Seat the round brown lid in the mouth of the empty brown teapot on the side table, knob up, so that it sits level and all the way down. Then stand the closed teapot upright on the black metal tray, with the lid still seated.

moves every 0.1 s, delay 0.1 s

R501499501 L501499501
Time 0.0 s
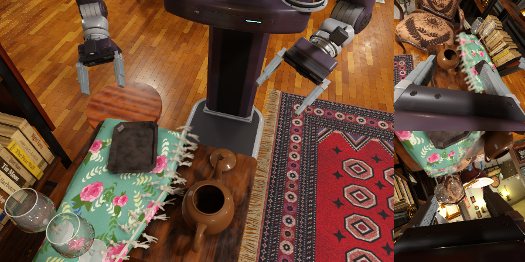C553 R434635386515550415597478504094e428537437 L542611354434550444428478566094e578515404

R503500500499498502500
R506502499498494506500
R511504498496489511500
R515505497495485516500
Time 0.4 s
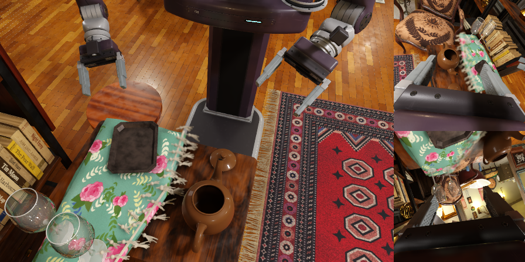C553 R436636386517550415598484510094e428537437 L542611354434550444428478566094e578515404

R518507496494482519500
R520508495494479520500
R521508496493479521500
R521508496493479521500
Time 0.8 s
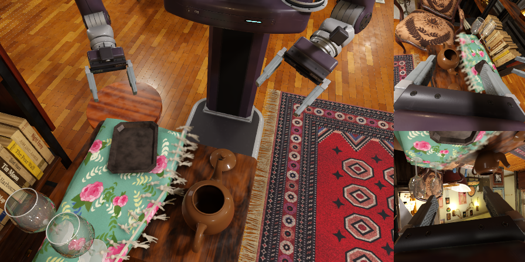C553 R444639384528548417591514538094e429542433 L542611354434550445428478566094e578515404

R521508496492479521500
R520509496491479520500
R520509497491479520500
R520508497491479520500
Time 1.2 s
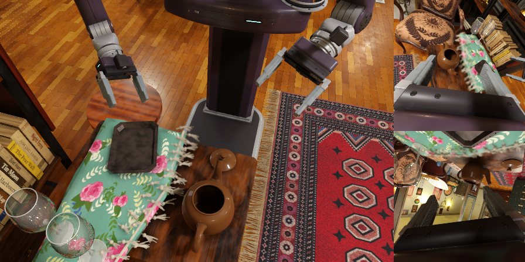C553 R453643381539548421565546560094e431546429 L542611354434550445428478566094e578515404

R520508496490479520500
R520509496489479519500
R521509497488479519500
R520508497488480518500
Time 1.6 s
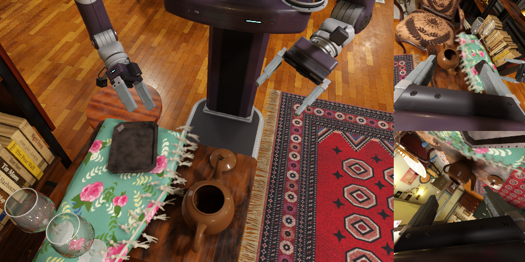C553 R461648379549549428526570566094e435550424 L542611354434550445428478566094e578515404

R519508497487479518500
R520508497487479518500
R520508497487479517500
R520508497486479517500
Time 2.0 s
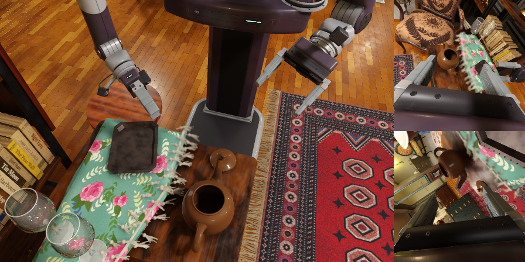C553 R470652377557551435485584553094e440553420 L542611354434551445428478566094e578515404

R519509497485479516500
R519509496485479516500
R519508497485479515500
R519508497484479515500
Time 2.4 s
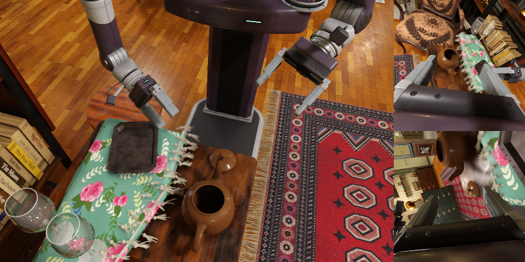C553 R479656376564552444451584523094e445557416 L542611354434550444428478566094e578515404

R519509497484479515500
R519509497483478514500
R518508497483478513500
R519508497483479513500
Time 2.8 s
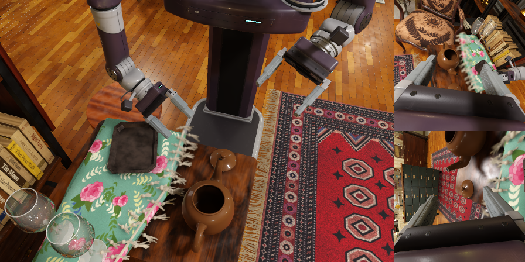C553 R487660374570554453433572483094e451560412 L542611354434550444428478566094e578515404

R519509497483479512500
R518509497482478512500
R518508497482478512500
R518508497482479511500
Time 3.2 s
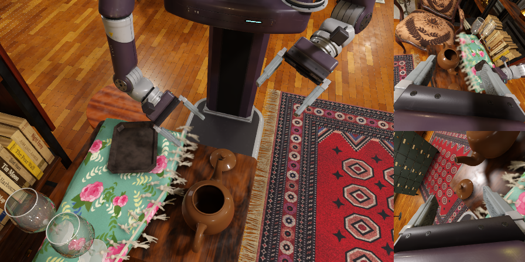C553 R495665372574556463434549443094e458564409 L542611354434550445428478566094e578515404

R518509497481478510500
R518509497481478510500
R517508498483479509500
R515507498484481508500
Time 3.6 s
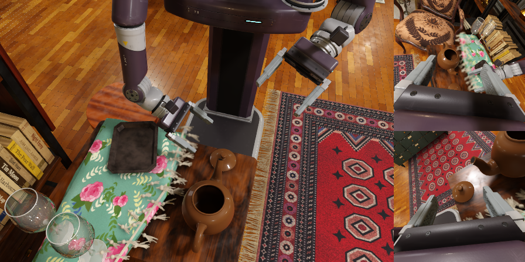C553 R503669370576559472453520414094e464568406 L542611354434550445428478565094e578515404

R512506498487485507500
R508504499491489505500
R505501500495494503500
hold
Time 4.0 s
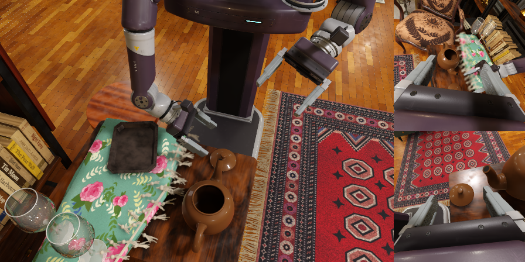C553 R508671369576562478472501404094e469570405 L542611354434550445428477566094e578515404

hold
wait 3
R499499501
hold
R500499501
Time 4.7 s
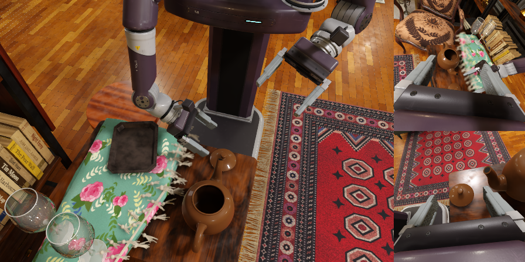C553 R508671369575562478472500404094e469570405 L542611354434550445428477566094e578515404

hold
hold
R506506500500500500487
R512514498500500500463
R518521496
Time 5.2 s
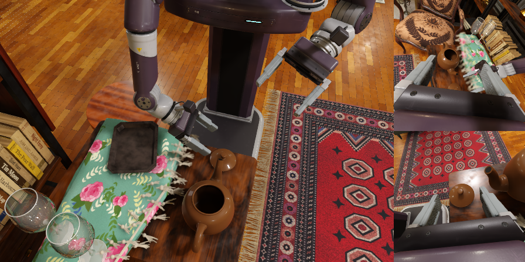C553 R510673369575562478472500404067e470571405 L542611354434550445428478566094e578515404

R522526495500500500489
R520524496
R515519497
R512516498
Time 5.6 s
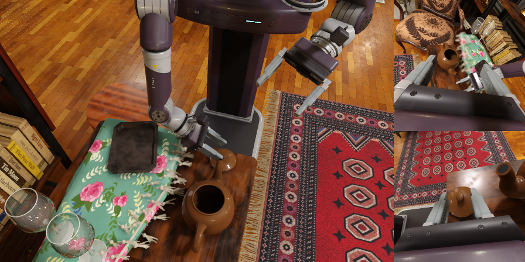C553 R518684367576562479473501404046e476582403 L542611354434550445428477565094e578515404

R508512499
R504506499
hold
hold
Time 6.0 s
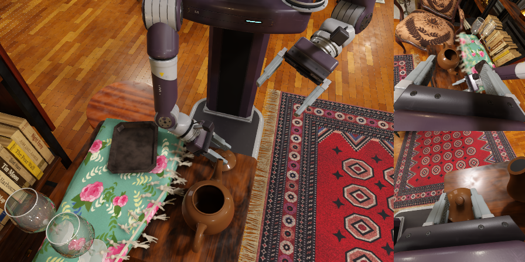C553 R521688366576562479472501404046e479588403 L542611354434550445428477566094e578515404

hold
hold
R500499501499500500460
R500499501499500500460
R500499500500500500460
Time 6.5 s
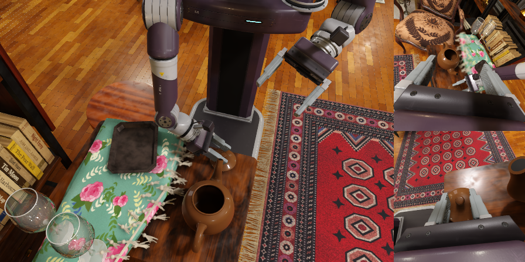C553 R521688366575562478472500404025e479588403 L542611354434550445428477566094e578515404

hold
hold
hold
R500490502
R499479503
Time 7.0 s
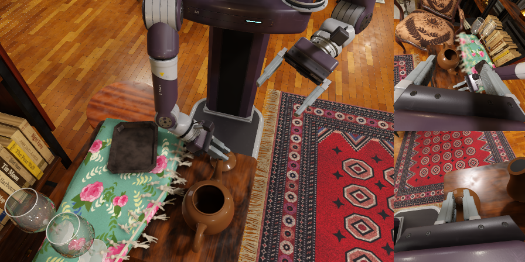C553 R521688366575562478472500404019e479588403 L542611354434550445428477566094e578515404

R493468502500501500500
R484463499500503500500
R471466494500506499500
R460473488500508499500
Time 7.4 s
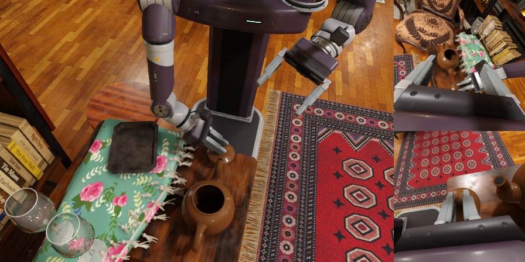C553 R518676366574562476469500405019e477575404 L542611354434550445428477566094e578515404

R459476480500511499500
R463474472500513500500
R471473465500515500500
R478472460500517500500
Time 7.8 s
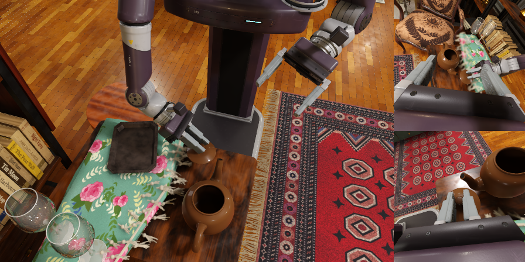C553 R501665358570562464455500411019e467566406 L542611354434550445428477566094e578515404

R483474460500516500500
R485476462500514500500
R489482472500511500500
R493487482499508500500
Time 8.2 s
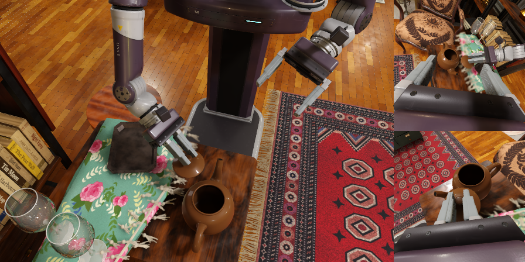C553 R493654340560562450435501424019e467559405 L542611354434550445428477566094e578515404

R497493491
R499497498500501500500
hold
hold
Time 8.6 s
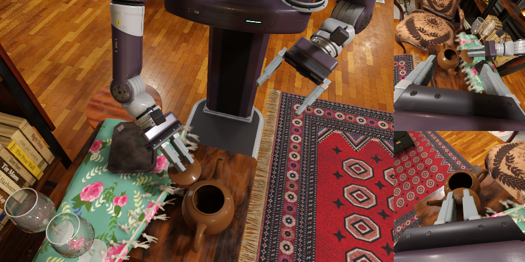C553 R491651335556562445430500429019e468558404 L542611354434550445428477566094e578515404

hold
hold
hold
R501499502
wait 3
R507500494
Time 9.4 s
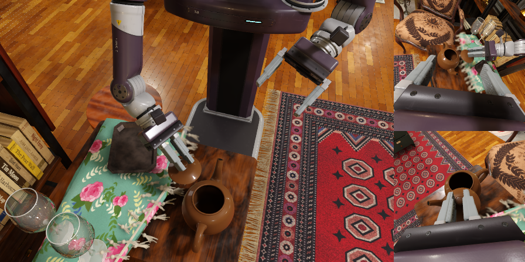C553 R491651335556562445430500429019e468557405 L542611354434550445428477566094e578515404

R514502486
R522503477
R528504472
R527507472
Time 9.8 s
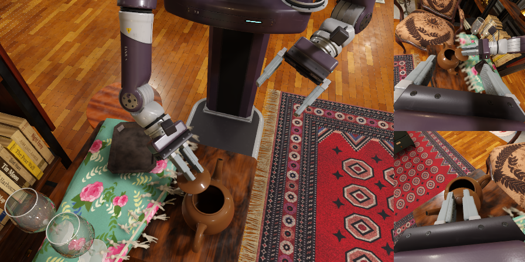C553 R498653328557562446430501428019e471561402 L542611354434550444428478565094e578515404

R522509477
R512511487
R504513497
R500512501
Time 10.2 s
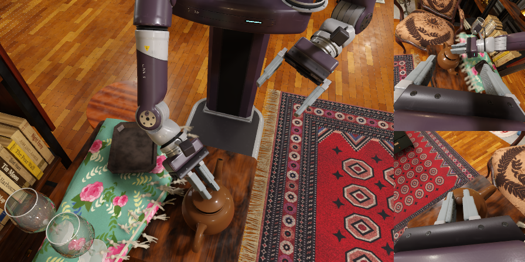C553 R506658320556562445430501428019e477569397 L542611354434550445428477565094e578515404

R499508501
R499504501
R500501501500501500537
hold
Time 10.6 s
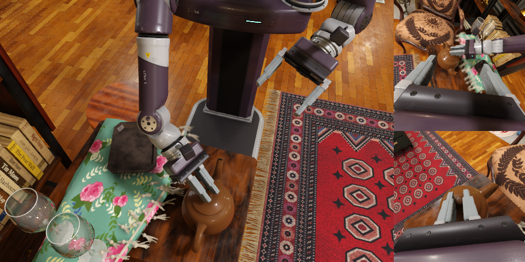C553 R506661320556562445430500429019e477573397 L542611354434550445428477566094e578515404

R500500501500500500500
hold
hold
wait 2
R496491505
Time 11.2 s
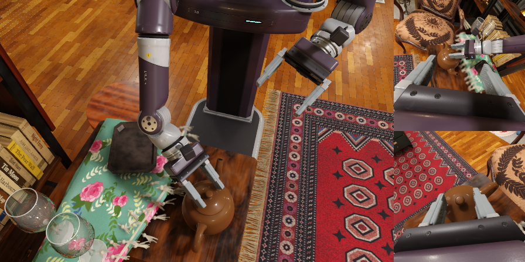C553 R506661320556562445430500429056e478573397 L542611354434550445428477566094e578515404

R493483509500501500500
R495481513502505501500
R500486516505510502500
R505493516507513502500 L500499501
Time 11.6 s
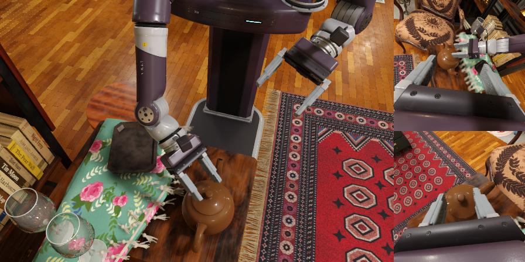C553 R504656323554563444427501431056e477566399 L542611354434550445428477566094e578515404

R509499515508515502500
R509503514508516503500
R508504514507516503500
R507505514507515502500
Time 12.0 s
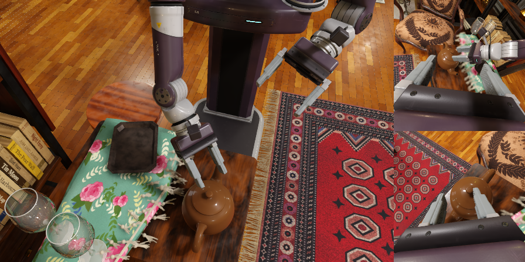C553 R507655329538571441414504449056e484558404 L542611354434550445428477566094e578515404

R506506514508515501500
R505507513508516502500
R505507513507516502500
R505506515507516502500
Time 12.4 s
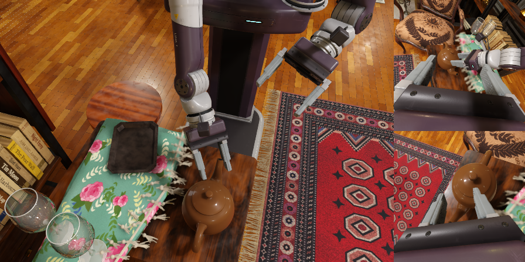C553 R509658335522578442404506472056e491557409 L542611354434550445428477566094e578515404

R505505517507516502500
R505504519506516502500e509515526
R503503519505516503500e510507516
R502502517504516503500e511502509
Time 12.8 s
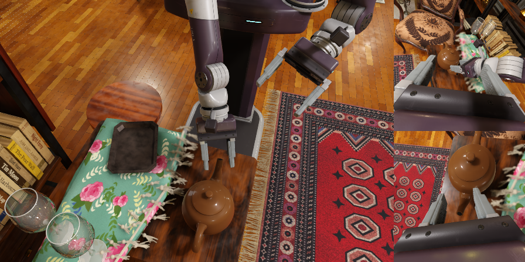C553 R512661342506584447400505496056e496563421 L542611354434550445428477566094e578515404

R502501516504514503500
R502500512503510502500
R501501509502507501500
hold
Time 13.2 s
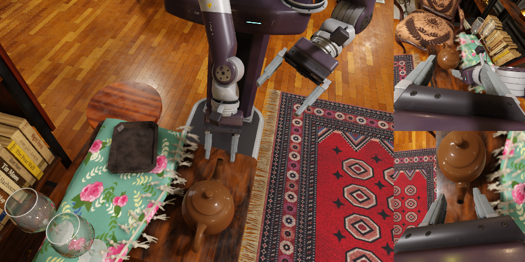C553 R513662348492587451401501517056e500564424 L542611354434550445428477566094e578515404

R500500502501501501500
R500499501
hold
hold
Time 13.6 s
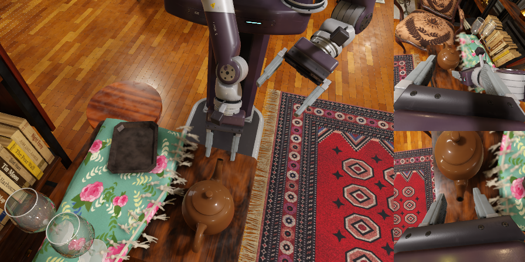C553 R513662349490588453402499521056e501564424 L542611354434550445428477566094e578515404

hold
hold
R499499500
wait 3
R499506499e502500493
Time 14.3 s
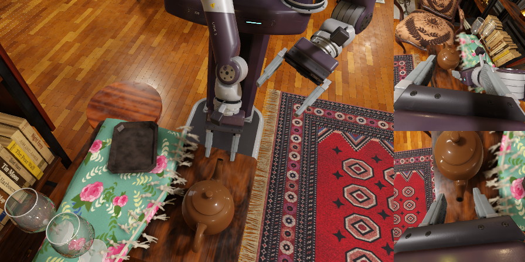C553 R513662349490588453402499520056e501564424 L542611354434550445428477566094e578515404

R499513498e503505488
R498521496e503513488 Le500500499
R498526494500501499500
R498525494
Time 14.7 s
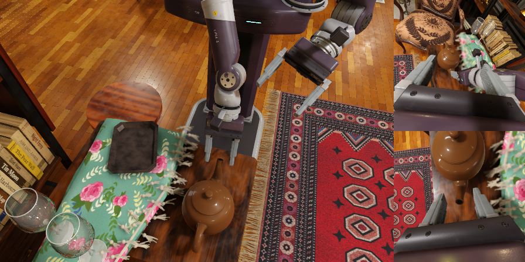C553 R512668348489588453402499521056e502566420 L542611354434550445428477565094e578515404

R498521495499500500500
R498517497
R499512498
R499506499
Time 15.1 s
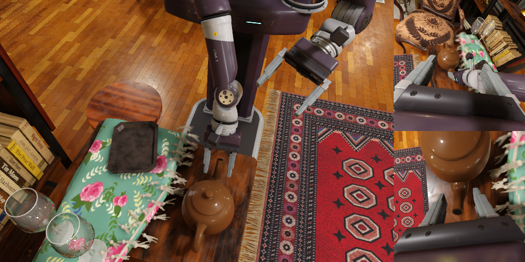C553 R512678345489588453402500521056e502575416 L542611354434550445428477565094e578515404

R499501500
hold
R500499501500500500460
R500499501500500500460
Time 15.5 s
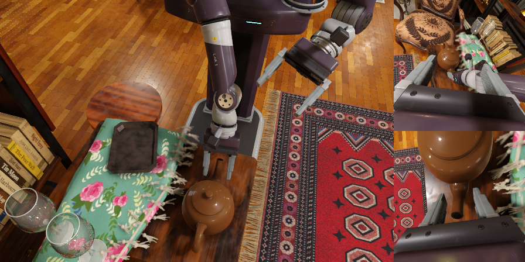C553 R511680345490587453402500521056e502577416 L542611354434550445428477566094e578515404

R500499501500500500462
hold
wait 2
R496499502500496500500
R493499503500492500500
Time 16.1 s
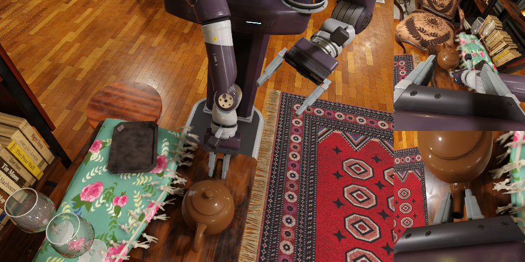C553 R511680345490588453402500521026e502577416 L542611354434550445428477566094e578515404

R489499503500489500500
R486499504499486500500
R484499505499483500500
R484499505500482500500
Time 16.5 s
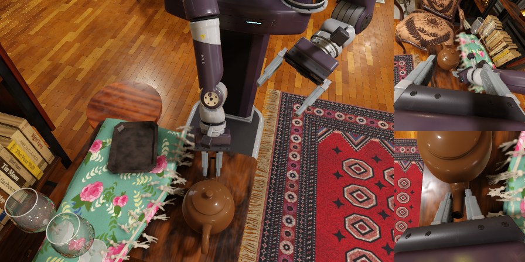C553 R507680346500587451400500501027e498575417 L542611354434550445428477566094e578515404

R483499504500482501500
R483499503500483501500
R484499503500483500500
R484499503500482500500
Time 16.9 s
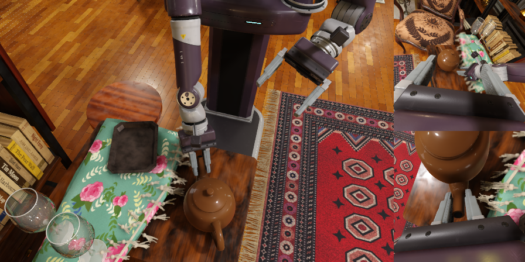C553 R500680347513588454404500474026e490572414 L542611354434550445428477566094e578515404

R483499502499482500500
R483499501499482500500
R484499501500482501500
R485499501500483501500
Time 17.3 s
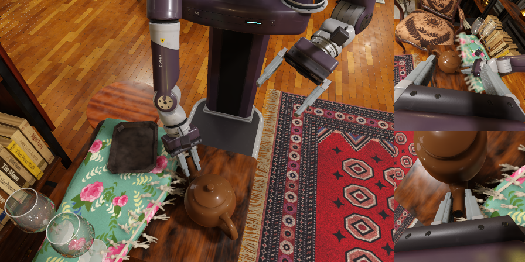C553 R493680348526587459415501447026e481570409 L542611354434550445428477566094e578515404

R486499500500483500500
R486499500499483500500
R486499500499483501500
R487499499499482501500
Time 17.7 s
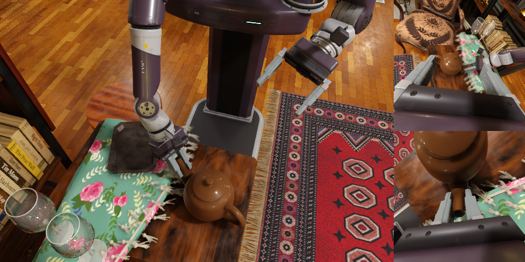C553 R487680348536587468433501426026e473570404 L542611354434550445428477566094e578515404

R488499499500482500500
R488499499500483500500
R489499499499483500500
R490499499499483500500
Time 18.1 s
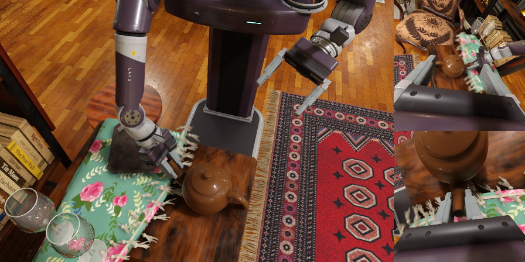C553 R482680347544587479456501410026e467573400 L542611354434550445428477566094e578515404

R492499498499484501500
R493499499499486501500
R495499499499489500500
R497499500499493500500 L500500501
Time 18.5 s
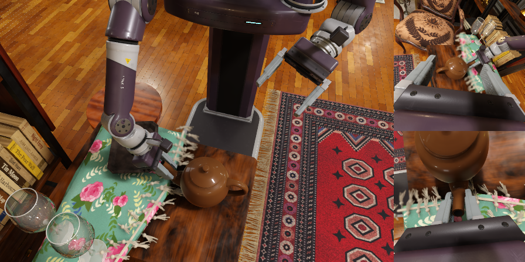C553 R478680347547588490478501402026e464577398 L542611354434550445428477566094e578515404

R498499501499496500500 L501505498499503500500
R499499501499498500530 L501511494498507499500
L502518490498510498500
R500498500500500501500 L503524487497513497500
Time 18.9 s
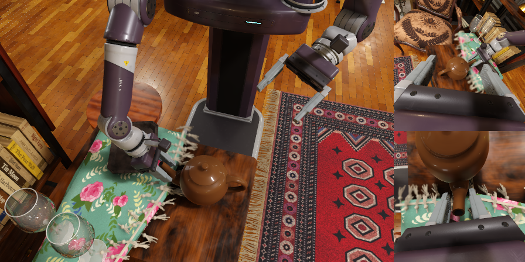C553 R478680347548587492483500401054e464579397 L542615352430550449433479571094e580518400

R498491500500502501500 L504527486497515497500
R496481500500505500500 L504528486497516497500
R493470502500508500500 L502529486496516497500
R489462502500511500500 L499529487496516497500
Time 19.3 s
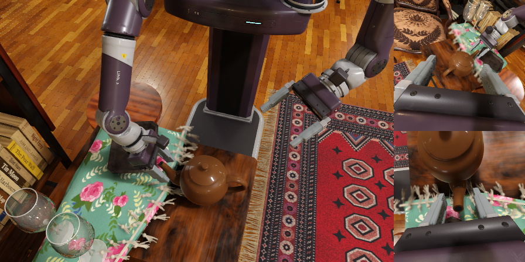C553 R477674346547588489478500402056e463575398 L543627345422551464451485586094e584530388

R484461502500514499500 L497527489497516497500
R479463503500516499500 L495527490497516497500
R476464504501516500500 L492527490496516497500
R474463504501515500500 L489527491496516497500
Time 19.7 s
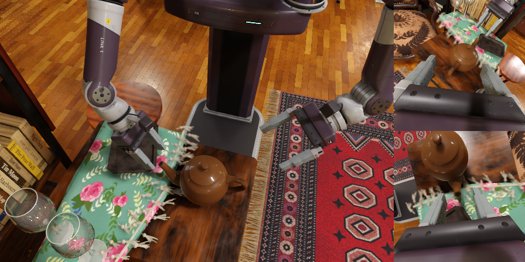C553 R469658347544587479457499410056e461558403 L542640340417552482474491596094e586543377

R474461505501511500500 L487526493497516497500
R475458506501507500500 L485526494497516497500
R477456507 L482525495497516497500
R479456507 L481524496497516498500
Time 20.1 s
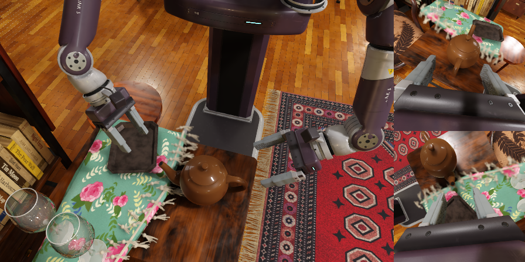C553 R458641349540588473444499417056e457544410 L536652336417555501499496600094e582557369

R481459507 L481523496497515498500
R483463506 L483521497497513498500
R487472505 L486515498498510499500
R491482504 L491509499499506499500
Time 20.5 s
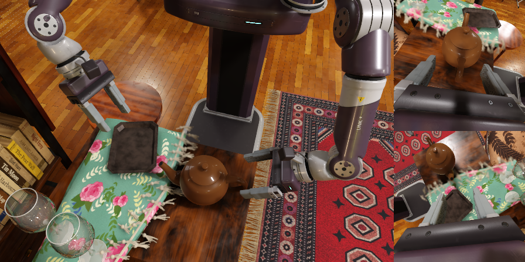C553 R450624351540588473444499417056e455533416 L528662334420558518521499598094e575571364

R495490503 L496504500499503499500
hold
hold
hold
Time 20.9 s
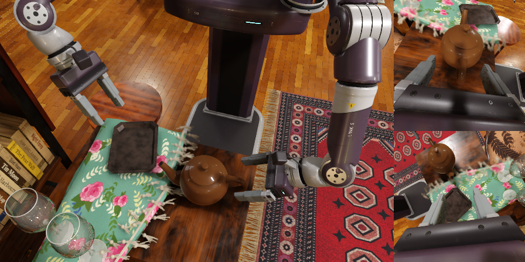C553 R448621352540588473445500417056e454531417 L527664334422559521526500597094e573575364

hold
hold
L500498501
R501499501
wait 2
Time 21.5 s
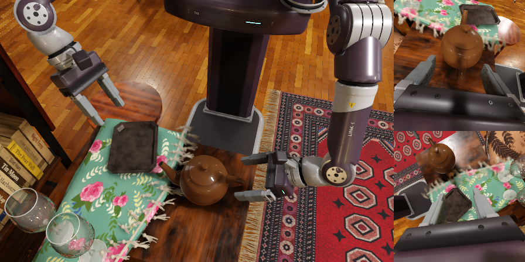C553 R448621352540588474445500417056e454531417 L527664334422559521525500597094e573575364

hold
L500507502500499501490
L499517504500498501470
L499527507500497500500
L499532508499496500486
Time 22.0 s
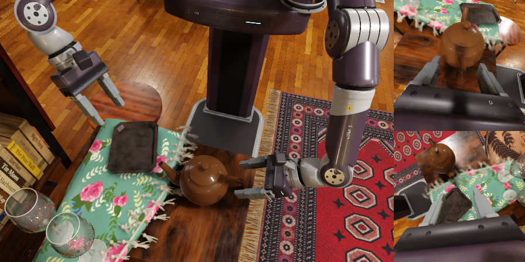C553 R448621352540588474445500417056e454531417 L526668335421558520524500597064e573578364

L498532508499496500500
L497528507500497500500
L495522505
L494517504
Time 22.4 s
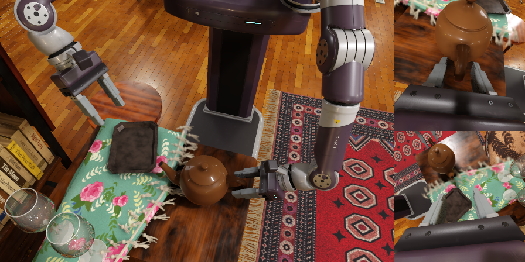C553 R448621352540588474445500417056e454531417 L525681338420558516519500598050e573590366

L493514503499499499500
L493511502
L496505502
L499501501
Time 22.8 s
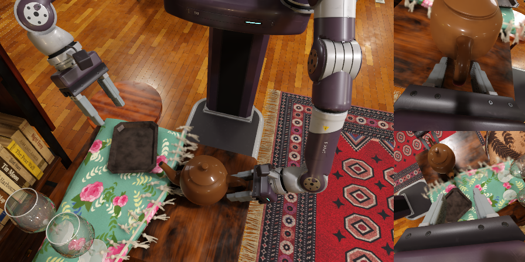C553 R448621352540588474445500417056e454531417 L522688339420558515519500598050e571596367

hold
L500499501500500500460
L500499501500500500460
L500499501500500500467
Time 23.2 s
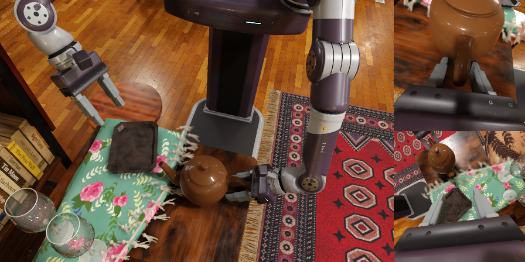C553 R448621352540588474445500417056e454531417 L522689339420558515518500598033e570596367

hold
hold
hold
L500489501
L500478501
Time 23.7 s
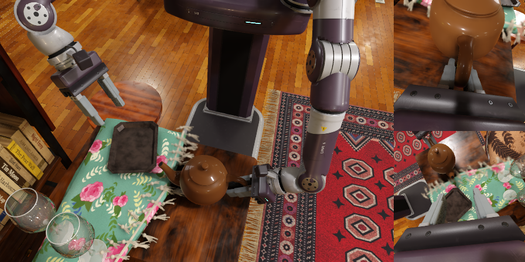C553 R448621352540588474445500417056e454531417 L522688339420559515518500598021e570596367

L497466501
L494461504501501503500
L482466509501502503500
L469475516501504504500
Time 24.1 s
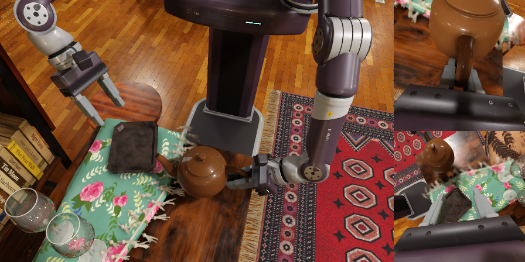C553 R448621352540588474445500417056e454531417 L520676340422561515518500598021e569582366

L461485520501505504500
L459491521500505503500
L458493522500505503500
L458493523501505504500
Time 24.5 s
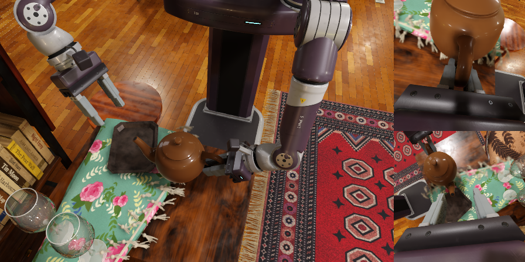C553 R448621352540588474445500417056e454531417 L503672348423561520525500597021e558576368

L458493522501505504500
L457493522501505503500
L457493522501505503500
L458493522500505504500
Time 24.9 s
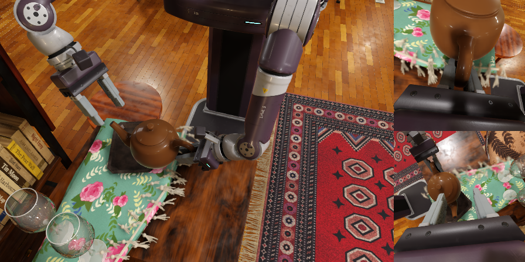C553 R448621352540588474445500417056e454531417 L485671357425561525531499595021e545575373

L460493521500505504500
L464493518501504503500
L472494514501503503500
L481494510501502504500
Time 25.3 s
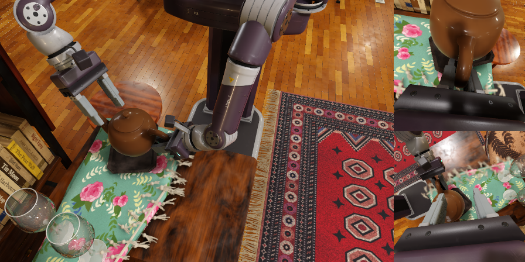C553 R448621352540588474445500417056e454531417 L468670366427561530537500593021e533576378

L490494505
hold
hold
hold
L501497501501500504500
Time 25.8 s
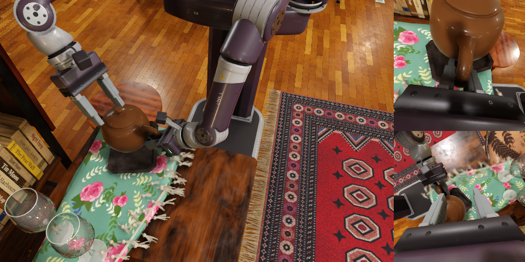C553 R448621352540588474445500417056e454531417 L464669368426560531538500592021e530576380

L501498501
L503504502
L504511503
L505515503
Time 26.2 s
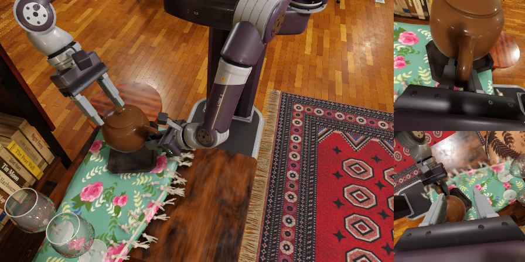C553 R448621352540588474445500417056e454531417 L464671368425559531538500592021e530578380

L505514502501500503500
L504511502
L502508502
L501506501501500502500
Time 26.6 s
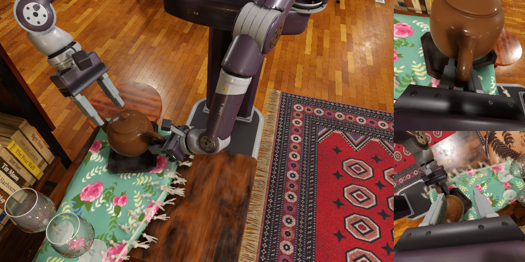C553 R448621352540588474445500417056e454531417 L466678369425559531539500592021e531585380

L501505501
hold
L501501501500500500534
hold
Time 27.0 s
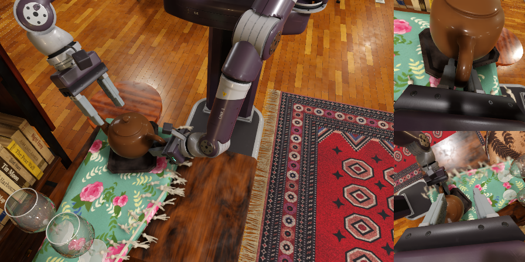C553 R448621352540588474445500417056e454531417 L466681369425558532539500592021e531588380

hold
hold
hold
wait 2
L507492498
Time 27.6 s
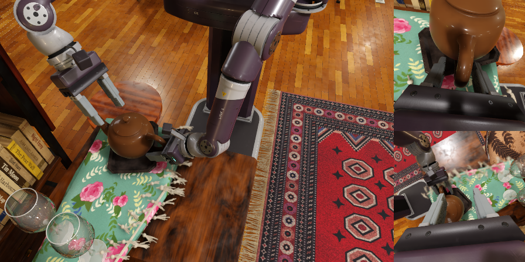C553 R448621352540588474445500417056e454531417 L466681369425558532539500592055e531589380

L514483495
L520474493
L523467492500500500513
L523459491
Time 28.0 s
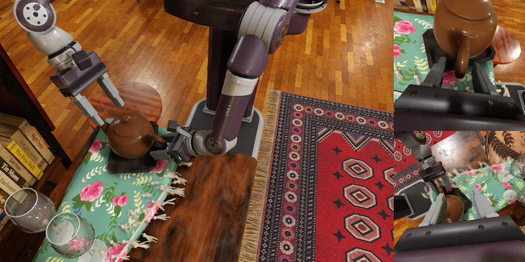C553 R448621352540588474445500417056e454531417 L471675367425558531538500592055e534581378

L521455492500501500518
L518456494
L514460496501501500513
L510469496
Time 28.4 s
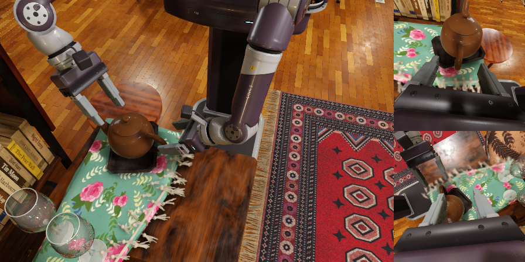C553 R448621352540588474445500417056e454531417 L480657363425558531538501592081e540563376

L507478498
L504488500
L502496501
hold
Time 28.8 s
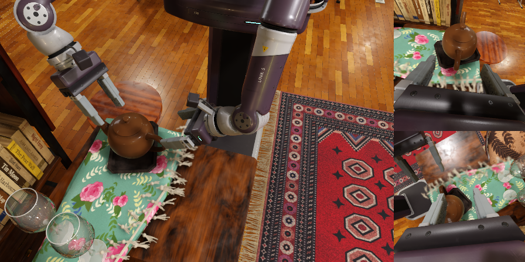C553 R448621352540588474445500417056e454531417 L483647362425558531538500592094e543555377

hold
hold
hold
hold
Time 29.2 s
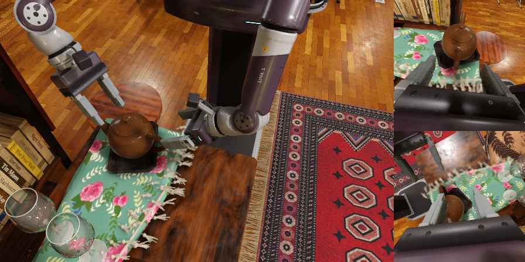C553 R448621352540588474445500417056e454531417 L483647362425558532539500592094e543555377

hold
hold
hold
hold
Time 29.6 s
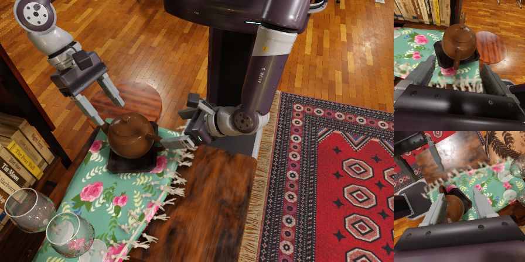C553 R448621352540588474445500417056e454531417 L483647362425558532539500592094e543555377

done
